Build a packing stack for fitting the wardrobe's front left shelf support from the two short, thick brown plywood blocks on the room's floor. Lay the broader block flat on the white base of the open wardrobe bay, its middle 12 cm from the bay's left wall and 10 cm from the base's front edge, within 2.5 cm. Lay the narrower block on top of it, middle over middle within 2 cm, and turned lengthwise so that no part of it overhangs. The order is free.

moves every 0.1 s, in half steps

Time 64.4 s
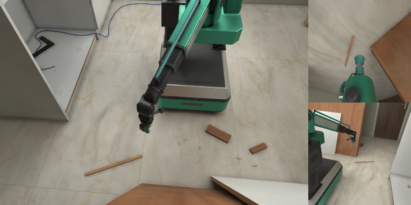C553 R486770404500600493579495438040e498713427

hold
R515500502493502504500
R539502505484504509500
R566504507475504512500
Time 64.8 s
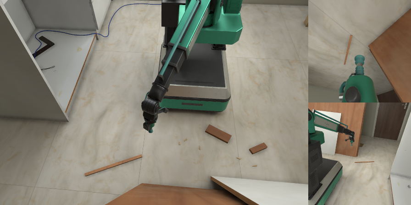C553 R490770404497599488578495438040e503713431

R589506508471502513500
R601504510467502511500
R604504511467502508500
R601506510467502506500
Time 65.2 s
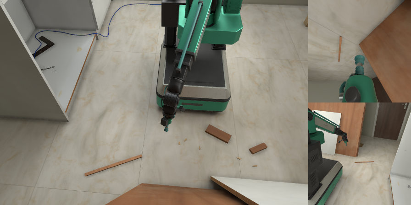C553 R511772406489593466578487438040e524715443

R603506509469502501500
R603506509473502497500
R601506510480502493500
R601506510488502490500
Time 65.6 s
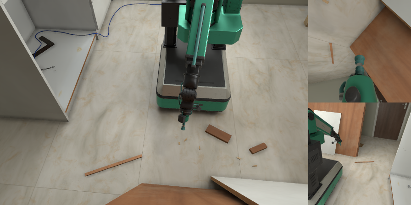C553 R533773408488585448576475441040e543719454

R603506509492502485500
R601506510496500484500
R604506511499500484500
R601506510501500483500
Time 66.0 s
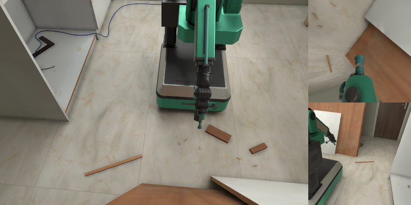C553 R558774411497584445572464441040e558720457

R601506510501500483500
R603506509502498485500
R600506509501496486500
R601508510501496486500
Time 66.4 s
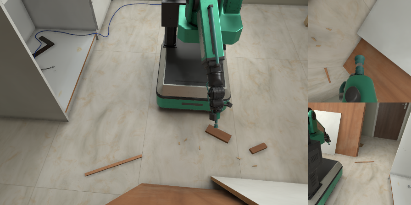C553 R580776413507584446568456441040e572721459

R601506510502496487500
R603506509505494487500
R603506509506492489500
R590506507506494492500
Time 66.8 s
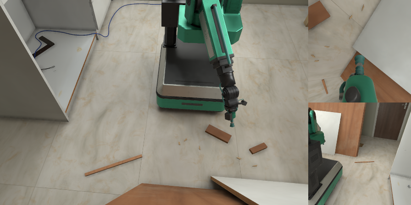C553 R602777415516584449567453443040e587722459

R566504507509498495500
R542502505510498496500
R523502501
R507500499
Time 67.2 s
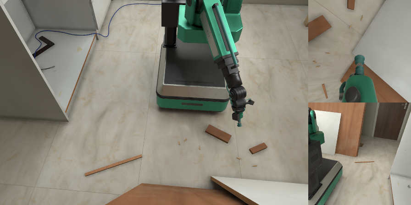C553 R610778416518587453567454441040e594722458

hold
hold
R500500500
R500502500
R500510500e500510500
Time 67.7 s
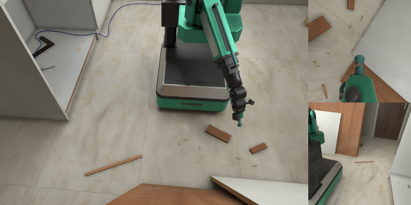C553 R610778416518586453567454441040e594722458

R500522500e500522500
R500532500e500532500
R500540500e500540500
R500548500e501548499
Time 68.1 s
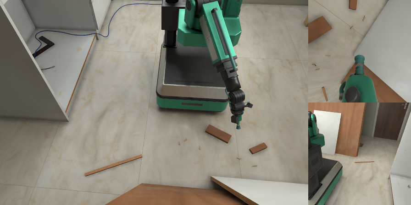C553 R610786416518586453567454441040e594729458

R500554500e501552499
R500550500e501550499
R500544500e500544500
R500542500e500542500
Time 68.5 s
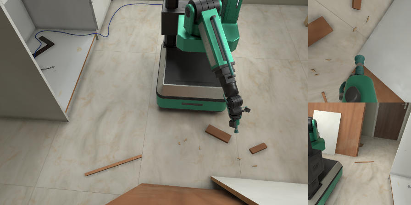C553 R610795416518586453567454441040e594740458

R500544500e500544500
R500544500e500544500
R500542500e500542500
R500540500e500540500
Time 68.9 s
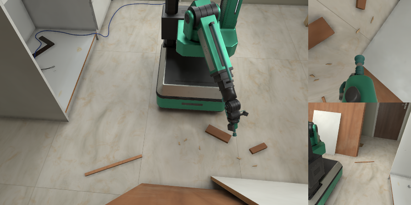C553 R610806416518586453567454441040e594749458

R500540500e500540500
R500538500e500538500
R500540500e500540500
R500540500e500540500
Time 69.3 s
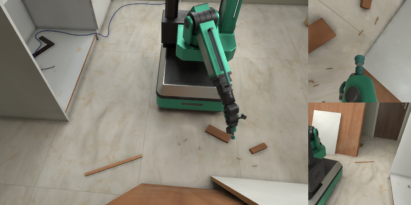C553 R610813416518586453567454441040e594758458

R500540500e500540500
R500536500e500536500
R500534500e500536500
R500540500e500540500
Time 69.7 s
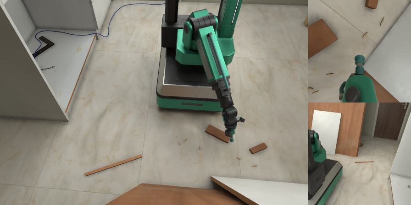C553 R610821416518586453567454441040e594766458

R500542500e500542500
R500536500e500536500
R500528500e501530501
R500518500e500520500
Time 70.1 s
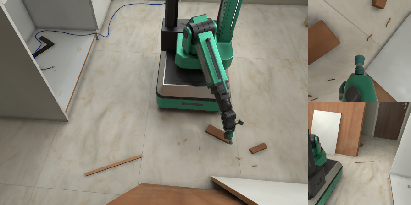C553 R610830416518586453567454441040e594774458

hold
hold
hold
hold
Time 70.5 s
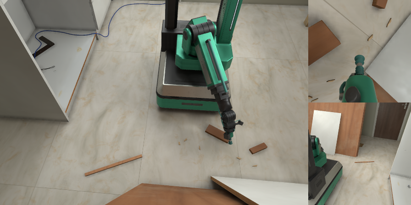C553 R610830416518587453567454441040e594775458

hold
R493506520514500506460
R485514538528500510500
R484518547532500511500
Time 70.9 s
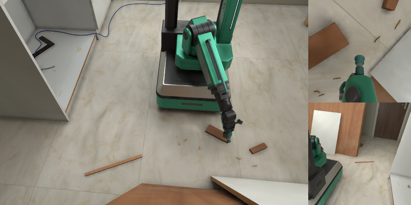C553 R609831420515591462568463437040e594774458

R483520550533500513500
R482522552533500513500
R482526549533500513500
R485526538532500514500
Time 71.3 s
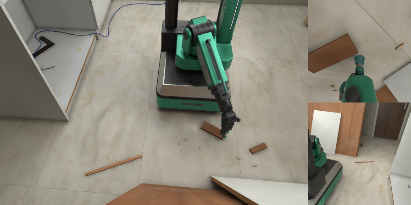C553 R605837432505599489571489430000e595775457

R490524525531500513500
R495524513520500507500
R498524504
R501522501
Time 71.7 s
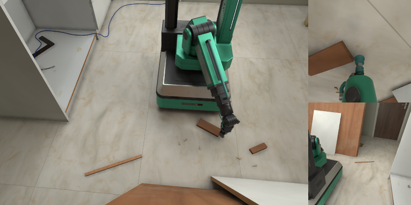C553 R604842434500600500571500430000e596780454

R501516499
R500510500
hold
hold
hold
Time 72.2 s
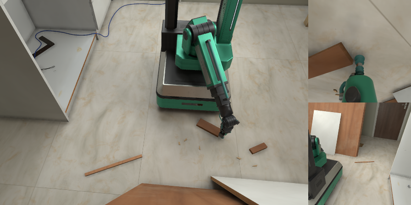C553 R604844434500600500571500430000e596782453

R497484503503500500500
R491468508507500499500
R474468521513500496500
R456478535514500495500
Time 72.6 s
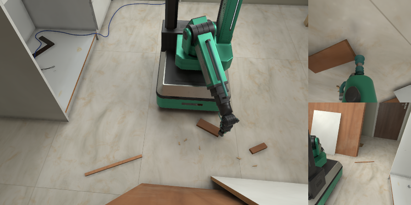C553 R601839436501600505571503430000e593777454

R453494540514500495500
R462510535513500496500
R476522519509500498500
R488526508
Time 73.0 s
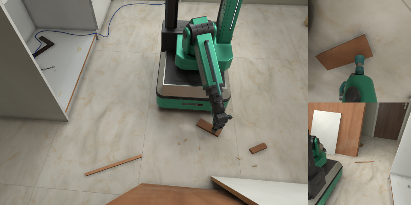C553 R593840443505599514571506430000e585778456

R497524503
R500520500
hold
R501506499
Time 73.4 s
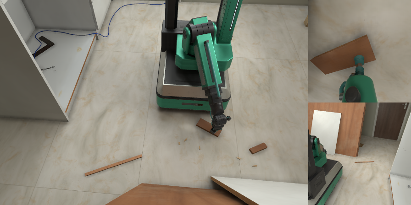C553 R592844444505599514571506430000e585781457

R501506499
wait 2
R501500499
R501492499
R500480494
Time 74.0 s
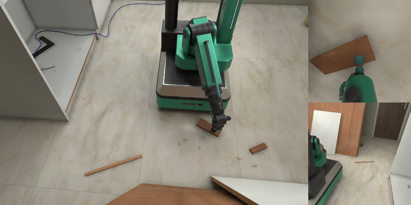C553 R593843444505599514571507430000e585781456

R499470490499500501500
R495456477493500504500
R493448466486500505500
R487450455483500505500
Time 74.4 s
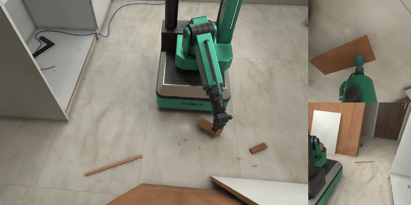C553 R592835439502600508571504430000e585773455

R484460455483500505500
R489476470
R496492490496500501500
hold
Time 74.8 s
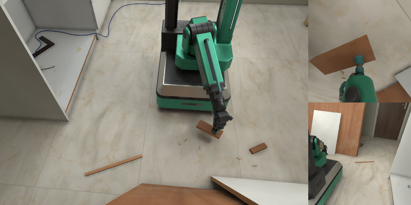C553 R590829432500600500571500430000e584768453

hold
R488482487492510500500
R470464470483522496500
R448454458480532493500
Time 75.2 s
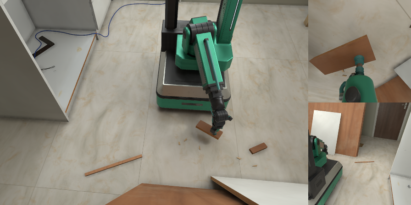C553 R586825429501600494565494424000e581765454

R430450450482538495500
R409448442482546495500
R394452440480548496500
R382458445478552496500
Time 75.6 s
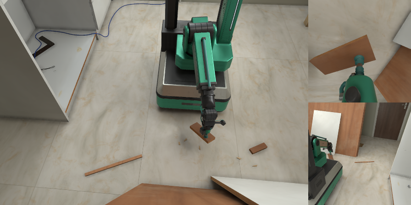C553 R571816419502598481542482411000e566757450

R379464450476552495500
R377470460475552496500
R368470468473556494500
R369474481473554494500
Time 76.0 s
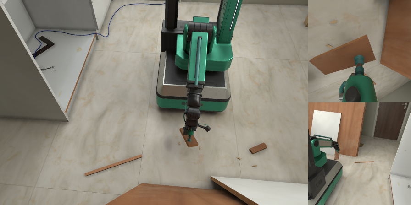C553 R541808409494592462499462407000e548754450

R365476491475554493500
R367478502478556493500
R366480514479556492500
R371482531483556491500
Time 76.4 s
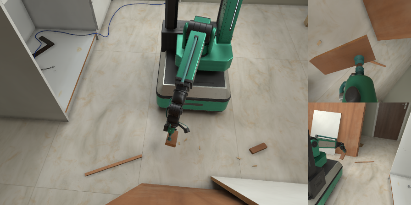C553 R512803409482585451461448424000e529753454

R375482544486556488500
R379482554488556487500
R378484562489558485500
R383486571489558485500
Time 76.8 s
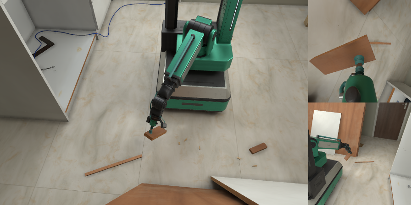C553 R489799418472583452433447448000e512750462

R389486577488558484500
R393486581488558484500
R395486587489558485500
R401486593488558487500
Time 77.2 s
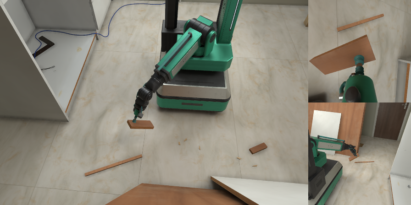C553 R462796437461583460411455491000e497748473

R406486599487558485500
R412488602487558485500
R416488606486558488500
R420488611483558491500
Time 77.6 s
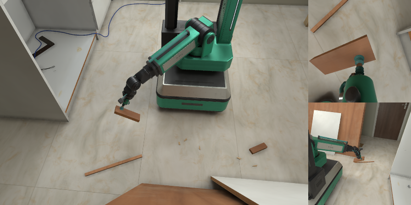C553 R442793459455584469413465534000e484745487

R423490611482558492500
R420492611482558492500
R419494607483554494500
R412496599482552495500
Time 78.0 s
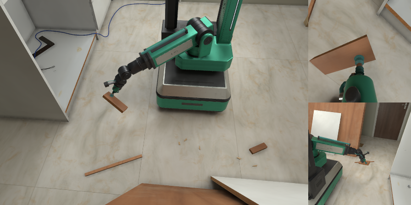C553 R425791483448583478433477570000e472744503

R401498593482552495500
R393502578483548496500
R385506570482546498500
R380508558483540496500
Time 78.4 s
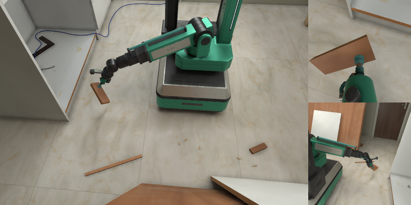C553 R405791499445582485459488590000e453745513

R374512549485536495500
R371516542485536489500
R371520536487534482500
R371524531488530475500
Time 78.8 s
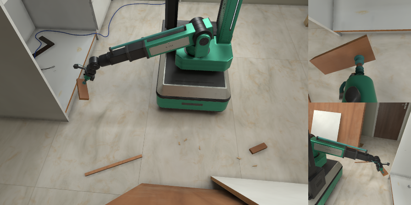C553 R378794510447584491485501599000e424748518

R371526525492528470500
R372530519494528467500
R370538515495526464500
R381542509496524466500
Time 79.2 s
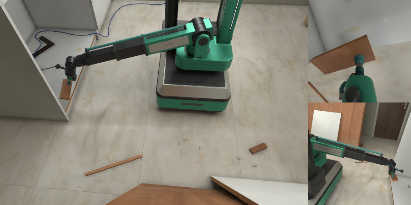C553 R350800515466594496508508599000e386751520

R398540504497522467500
R425534501500518470500
R448526499501514475500
R470514500499508484500
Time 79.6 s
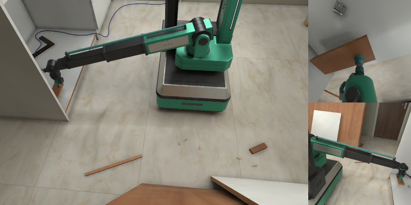C553 R329809515491600498526504597000e358756519

R486508499499504493500
hold
R499500499
hold
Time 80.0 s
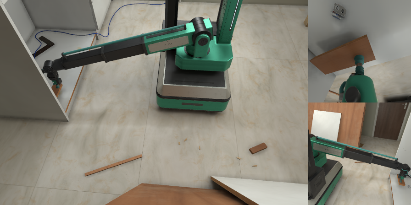C553 R327810515494600498528504596000e354757519

hold
R500518500
R500536500
R500538500
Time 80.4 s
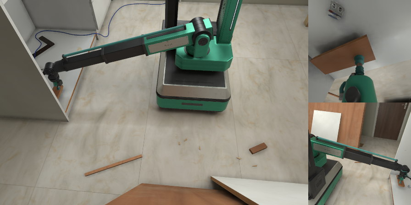C553 R327815515494600498528504596000e354761519

R500526500
R500520500
R500514500
R500508500
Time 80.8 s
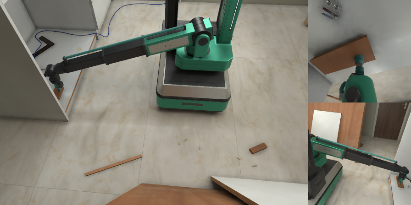C553 R327819515494600498528504596000e354765519

hold
hold
R500502500500500500530
R500500500
R500498500
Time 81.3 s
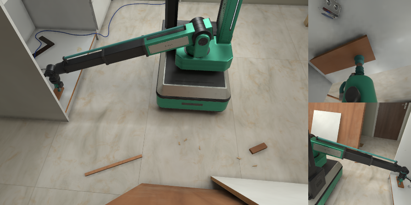C553 R327819515494600498528504596000e354765519

R500494500500500503500
R504478502499500511500
R511462501499500523500
R528446499497500530500
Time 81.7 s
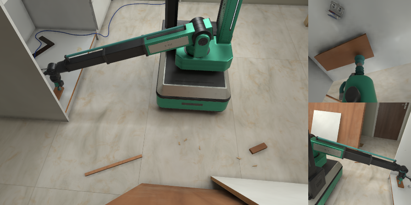C553 R328814515486599498527506596040e359761519

R547436498497500532500
R565436495497498535500
R578446491497498535500
R584458488496498534500
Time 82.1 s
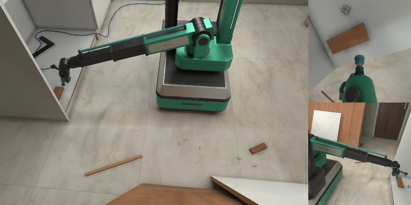C553 R341802514462592495524515596040e384752519

R587466486497496532500
R590470483499496528500
R590474483498496521500
R590480480498496513500
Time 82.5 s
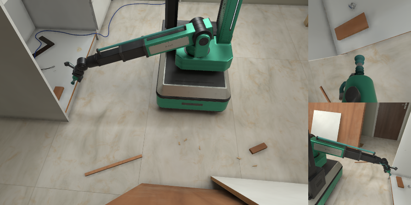C553 R360795511444582492517521596040e412750518

R589482479498494504500
R575488481500494494500
R556492484502496487500
R530496492502498490500
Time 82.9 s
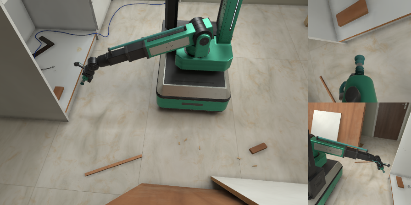C553 R377792507446583490514521597040e427747516

hold
hold
hold
R523498490498498504500
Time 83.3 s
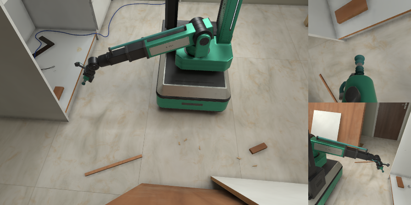C553 R378792506447584490514520597040e427746516

R552496477498496510500
R578494467500492508500
R594494458500490503500
R609496447500488500500
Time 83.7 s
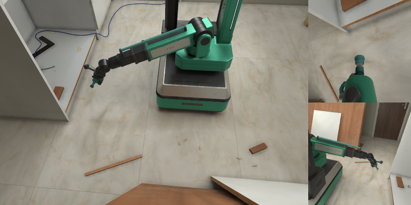C553 R396791498444582486507521597040e444746512

R619496438499484499500
R617498429500480497500
R614500420500478497500
R605504413500478497500
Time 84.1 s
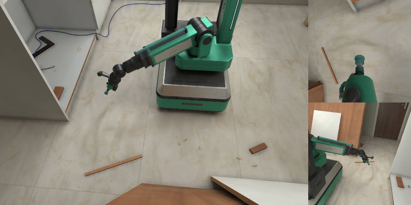C553 R418790484447582480495521598040e466744503

R598504406500476497500
R593506397500474497500
R586508395500474497500
R587510391500472497500
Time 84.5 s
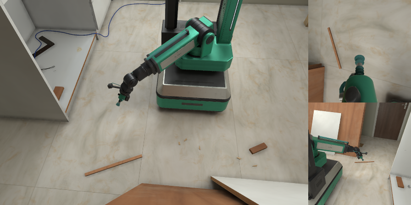C553 R441792460453583470476520595040e482745490

R584510394500472497500
R588510395501472499500
R590510399500472500500
R597510404497472500500
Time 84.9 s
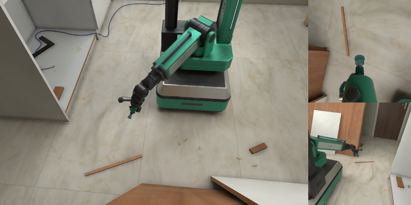C553 R461794438461584462457520588040e495746475

R604512406497470500500
R606512414497472500500
R609512420499472499500
R614512426499472499500
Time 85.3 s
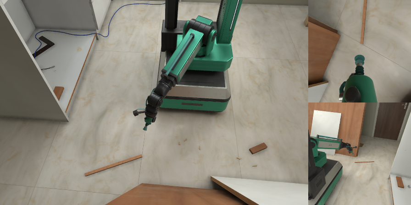C553 R484797420469583454439520577040e510748463

R619512432499472499500
R622512441500472500500
R627514444500470500500
R627514452499472499500
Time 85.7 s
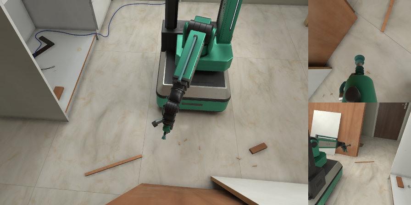C553 R511799407479583448425520563040e527751455

R631514459500472497500
R635514467500470497500
R634516472500470500500
R637518481500470500500
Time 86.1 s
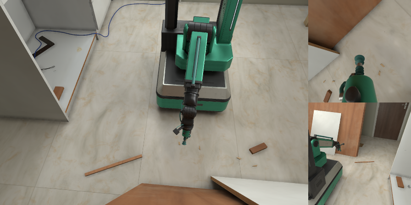C553 R540803401490583445413520545040e546753450

R638518488500472497500
R636518498500472497500
R634520505500472500500
R634520513500470500500
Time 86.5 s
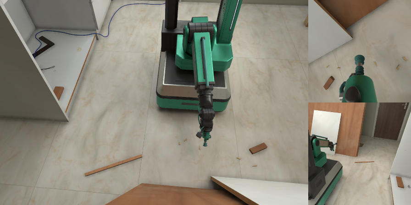C553 R566806401501583445406520529040e565756450

R634522519500470497500
R635526526500470497500
R634528532501472499500
R630530533501472499500
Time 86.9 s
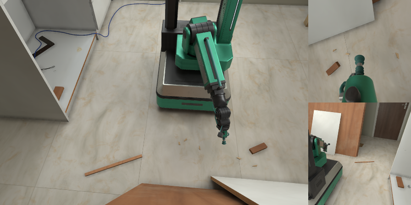C553 R599812407514584447402520506040e583760454

R630534533499472499500
R630538530499472499500
R629542526501472499500
R634546519503472500500
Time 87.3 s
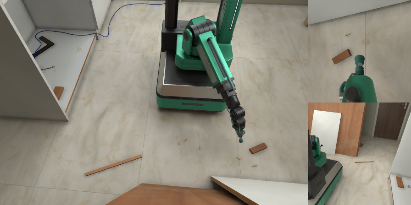C553 R626820414524583451403520486040e602767457

R628548513504476502500
R619548506510478505500
R605544502514482506500
R582536498517486509500
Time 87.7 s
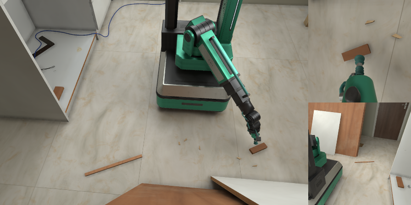C553 R651830415527588461405517474040e622775453

R560526497517490509500
R533514497511494506500
R516506499
hold
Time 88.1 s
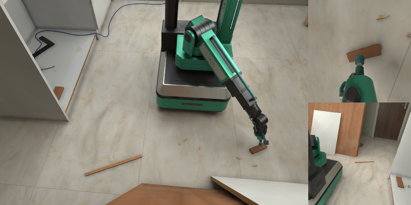C553 R657833415525591467405515471040e632777448

R501500499
hold
hold
R500510500514500509460
R500520500526500520500
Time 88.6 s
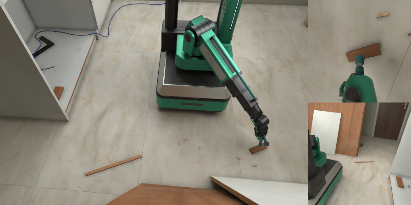C553 R657834415521594474405513472040e633777447

R501526499529500523500
R501526501529500523500
R501522501530500524500
R500518500529500523500
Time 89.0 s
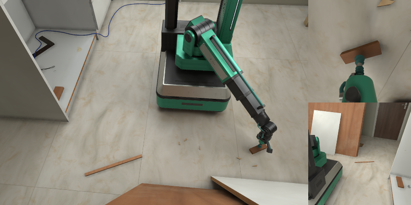C553 R657839415504600495404502474000e641780437

R501520499518500514500
R500522500
R499520501
R500516500
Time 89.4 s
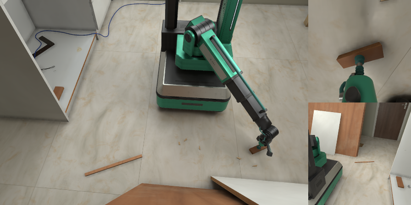C553 R657844415500600500403500474000e644784433

R501510499
hold
hold
R500500500
R501492499499500499500
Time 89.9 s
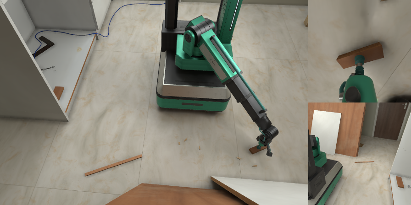C553 R657844415500600500403500474000e644784433

R502472496490500492500
R500450492481500485500
R491428490475502482500
R478416490474504480500
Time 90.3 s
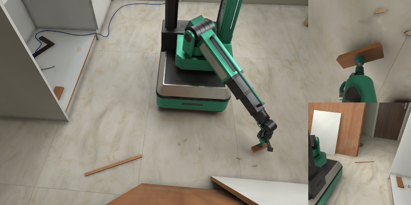C553 R657834413509599488404505474000e639776437

R459416494473508479500
R441426497471510480500
R428436498470512482500
R419444498471512483500
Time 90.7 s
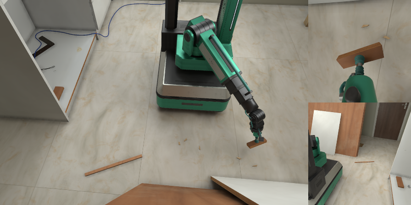C553 R643816412522591465403516479000e622764447

R415456493475514485500
R411462489481516488500
R411468486486518494500
R412470483492518497500
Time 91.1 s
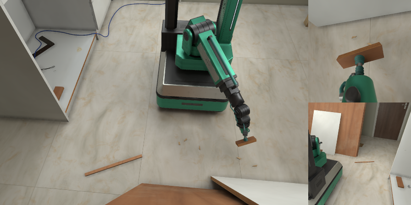C553 R626809410525584451403521487000e604759454

R424478482497516500500
R441484486500512500500
R468492491500508500500
hold
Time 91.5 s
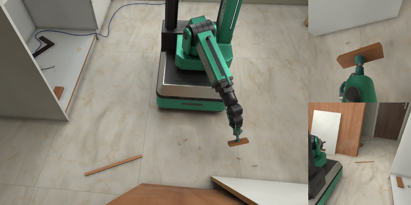C553 R613805407520583448402522496000e595756454

hold
hold
R475492493500504500500
R446484485500510500500
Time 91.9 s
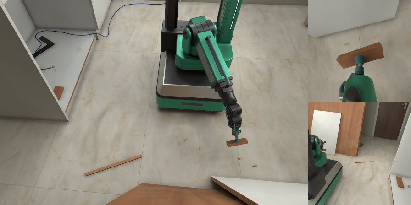C553 R610804406519583448402521498000e594755453

R420478478500516500500
R402478473499522501500
R385478469500526503500
R371480468501528501500
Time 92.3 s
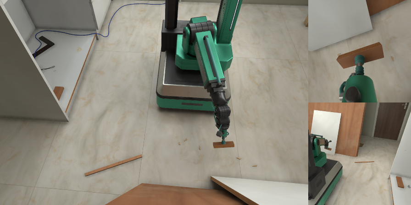C553 R588799400510583446403521514000e581751450

R365482474500528500500
R359484482499528501500
R358484489500530503500
R359486496501530501500
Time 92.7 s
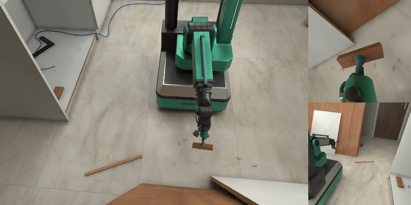C553 R561796397500583445407521531000e561748447

R360488506501528501500
R362490515501528501500
R360490522501530501500
R360490527501530501500
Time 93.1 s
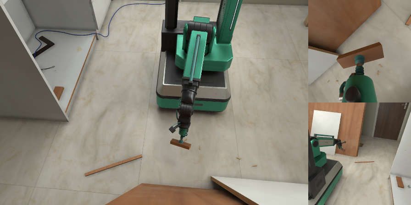C553 R527794400487584447417521553000e542746448

R362490536501530501500
R368492542501528501500
R369492552501528501500
R373492556501528501500
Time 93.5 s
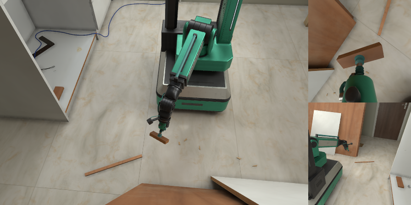C553 R499792410477584451430520568000e523745454

R375494565499530501500
R379494569499530501500
R383492577501528501500
R384492584501528501500
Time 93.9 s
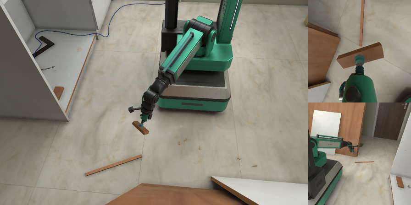C553 R473790426467584457446521581000e506743464

R390494590501528501500
R395494596500530503500
R399496600500530503500
R403496604500530503500
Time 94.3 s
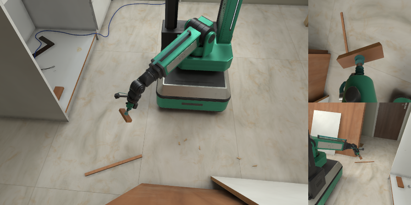C553 R450789447458583464464521591000e491743477

R406496605500528503500
R407496603500528503500
R405498600500526503500
R399498597500526503500
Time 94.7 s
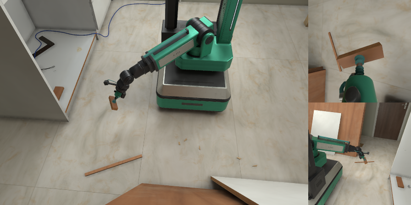C553 R433788466451583472480521596000e477742492

R389500592500526503500
R389502583501524501500
R379504575500522503500
R375506565500518503500
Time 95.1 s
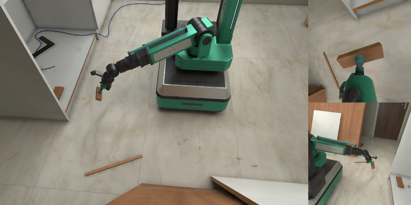C553 R408789485446582480497521598000e457744502

R373508556501516499500
R370510550503514494500
R369512543505512487500
R365516539505512479500
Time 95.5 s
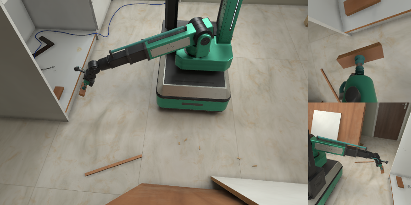C553 R376791497450586488509519598000e429745508

R364518535507510472500
R367522529506508468500
R367526523507506466500
R365530520506506465500
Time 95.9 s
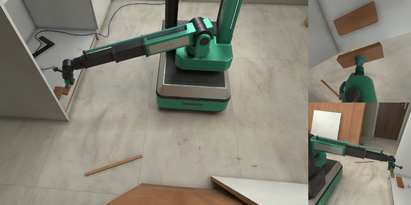C553 R347797503472596495518511598000e390746510

R378534514507504466500
R393536508506504468500
R416532500506502471500
R441524497504500475500
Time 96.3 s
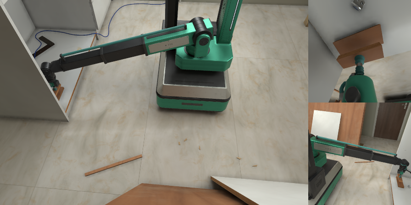C553 R326804504495600499522502598000e356751509

R468514497502500485500
R486506499502500493500
hold
hold
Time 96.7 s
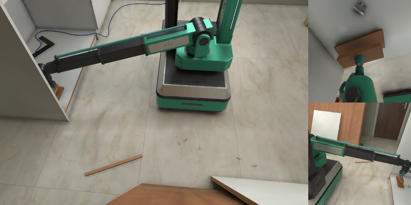C553 R323805504500600500522500598000e347753508

hold
hold
R499520501
R497540503
R497542503
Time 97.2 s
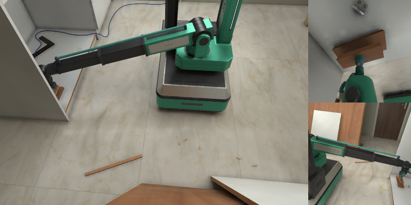C553 R323809505500600500522500598000e347757508

R499528501
R500520500
R500516500
R500508500
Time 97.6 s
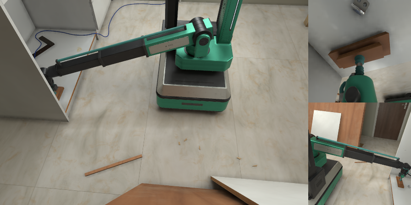C553 R323814505500600500522500598000e347761508

hold
hold
R500502500500500500530
R500500500
R500498500
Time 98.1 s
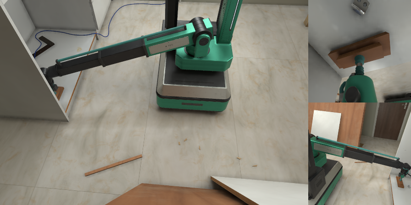C553 R323814505500600500522500598000e347761508

R500494500499500501500
R503478500497500511500
R508460500496500522500
R525442501497500530500
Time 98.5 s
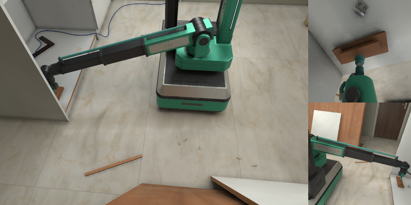C553 R323810505492600498522503598040e352757509

R544432503496500531500
R562430506496500531500
R573442506496500528500
R583454505496500528500
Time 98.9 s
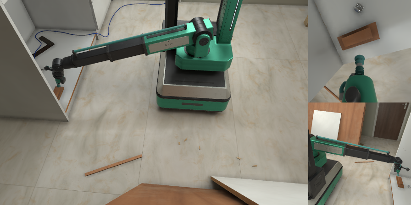C553 R338795506467594495520512597040e375746512

R589462506494498529500
R575472505494498529500
R552482504496500525500
R530492503498500518500
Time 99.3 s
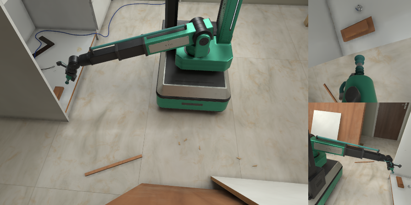C553 R352789507449586492516519597040e399744515

R514498501
hold
hold
hold
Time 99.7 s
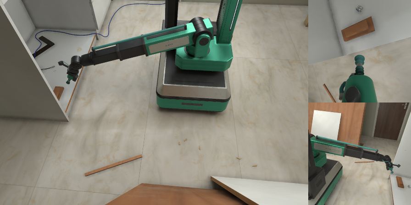C553 R353789507448585492516519597040e403744515

hold
hold
hold
hold
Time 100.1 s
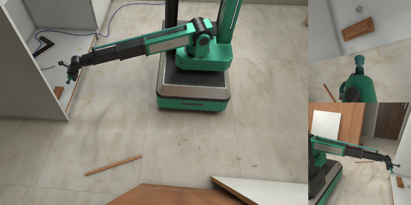C553 R353789507448585492516519597040e403744515

hold
hold
hold
hold
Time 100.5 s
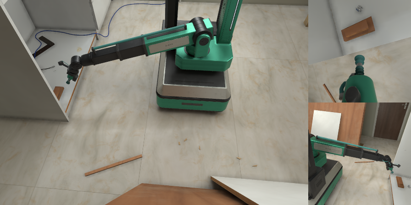C553 R353789507448585492516519597040e402744515

done
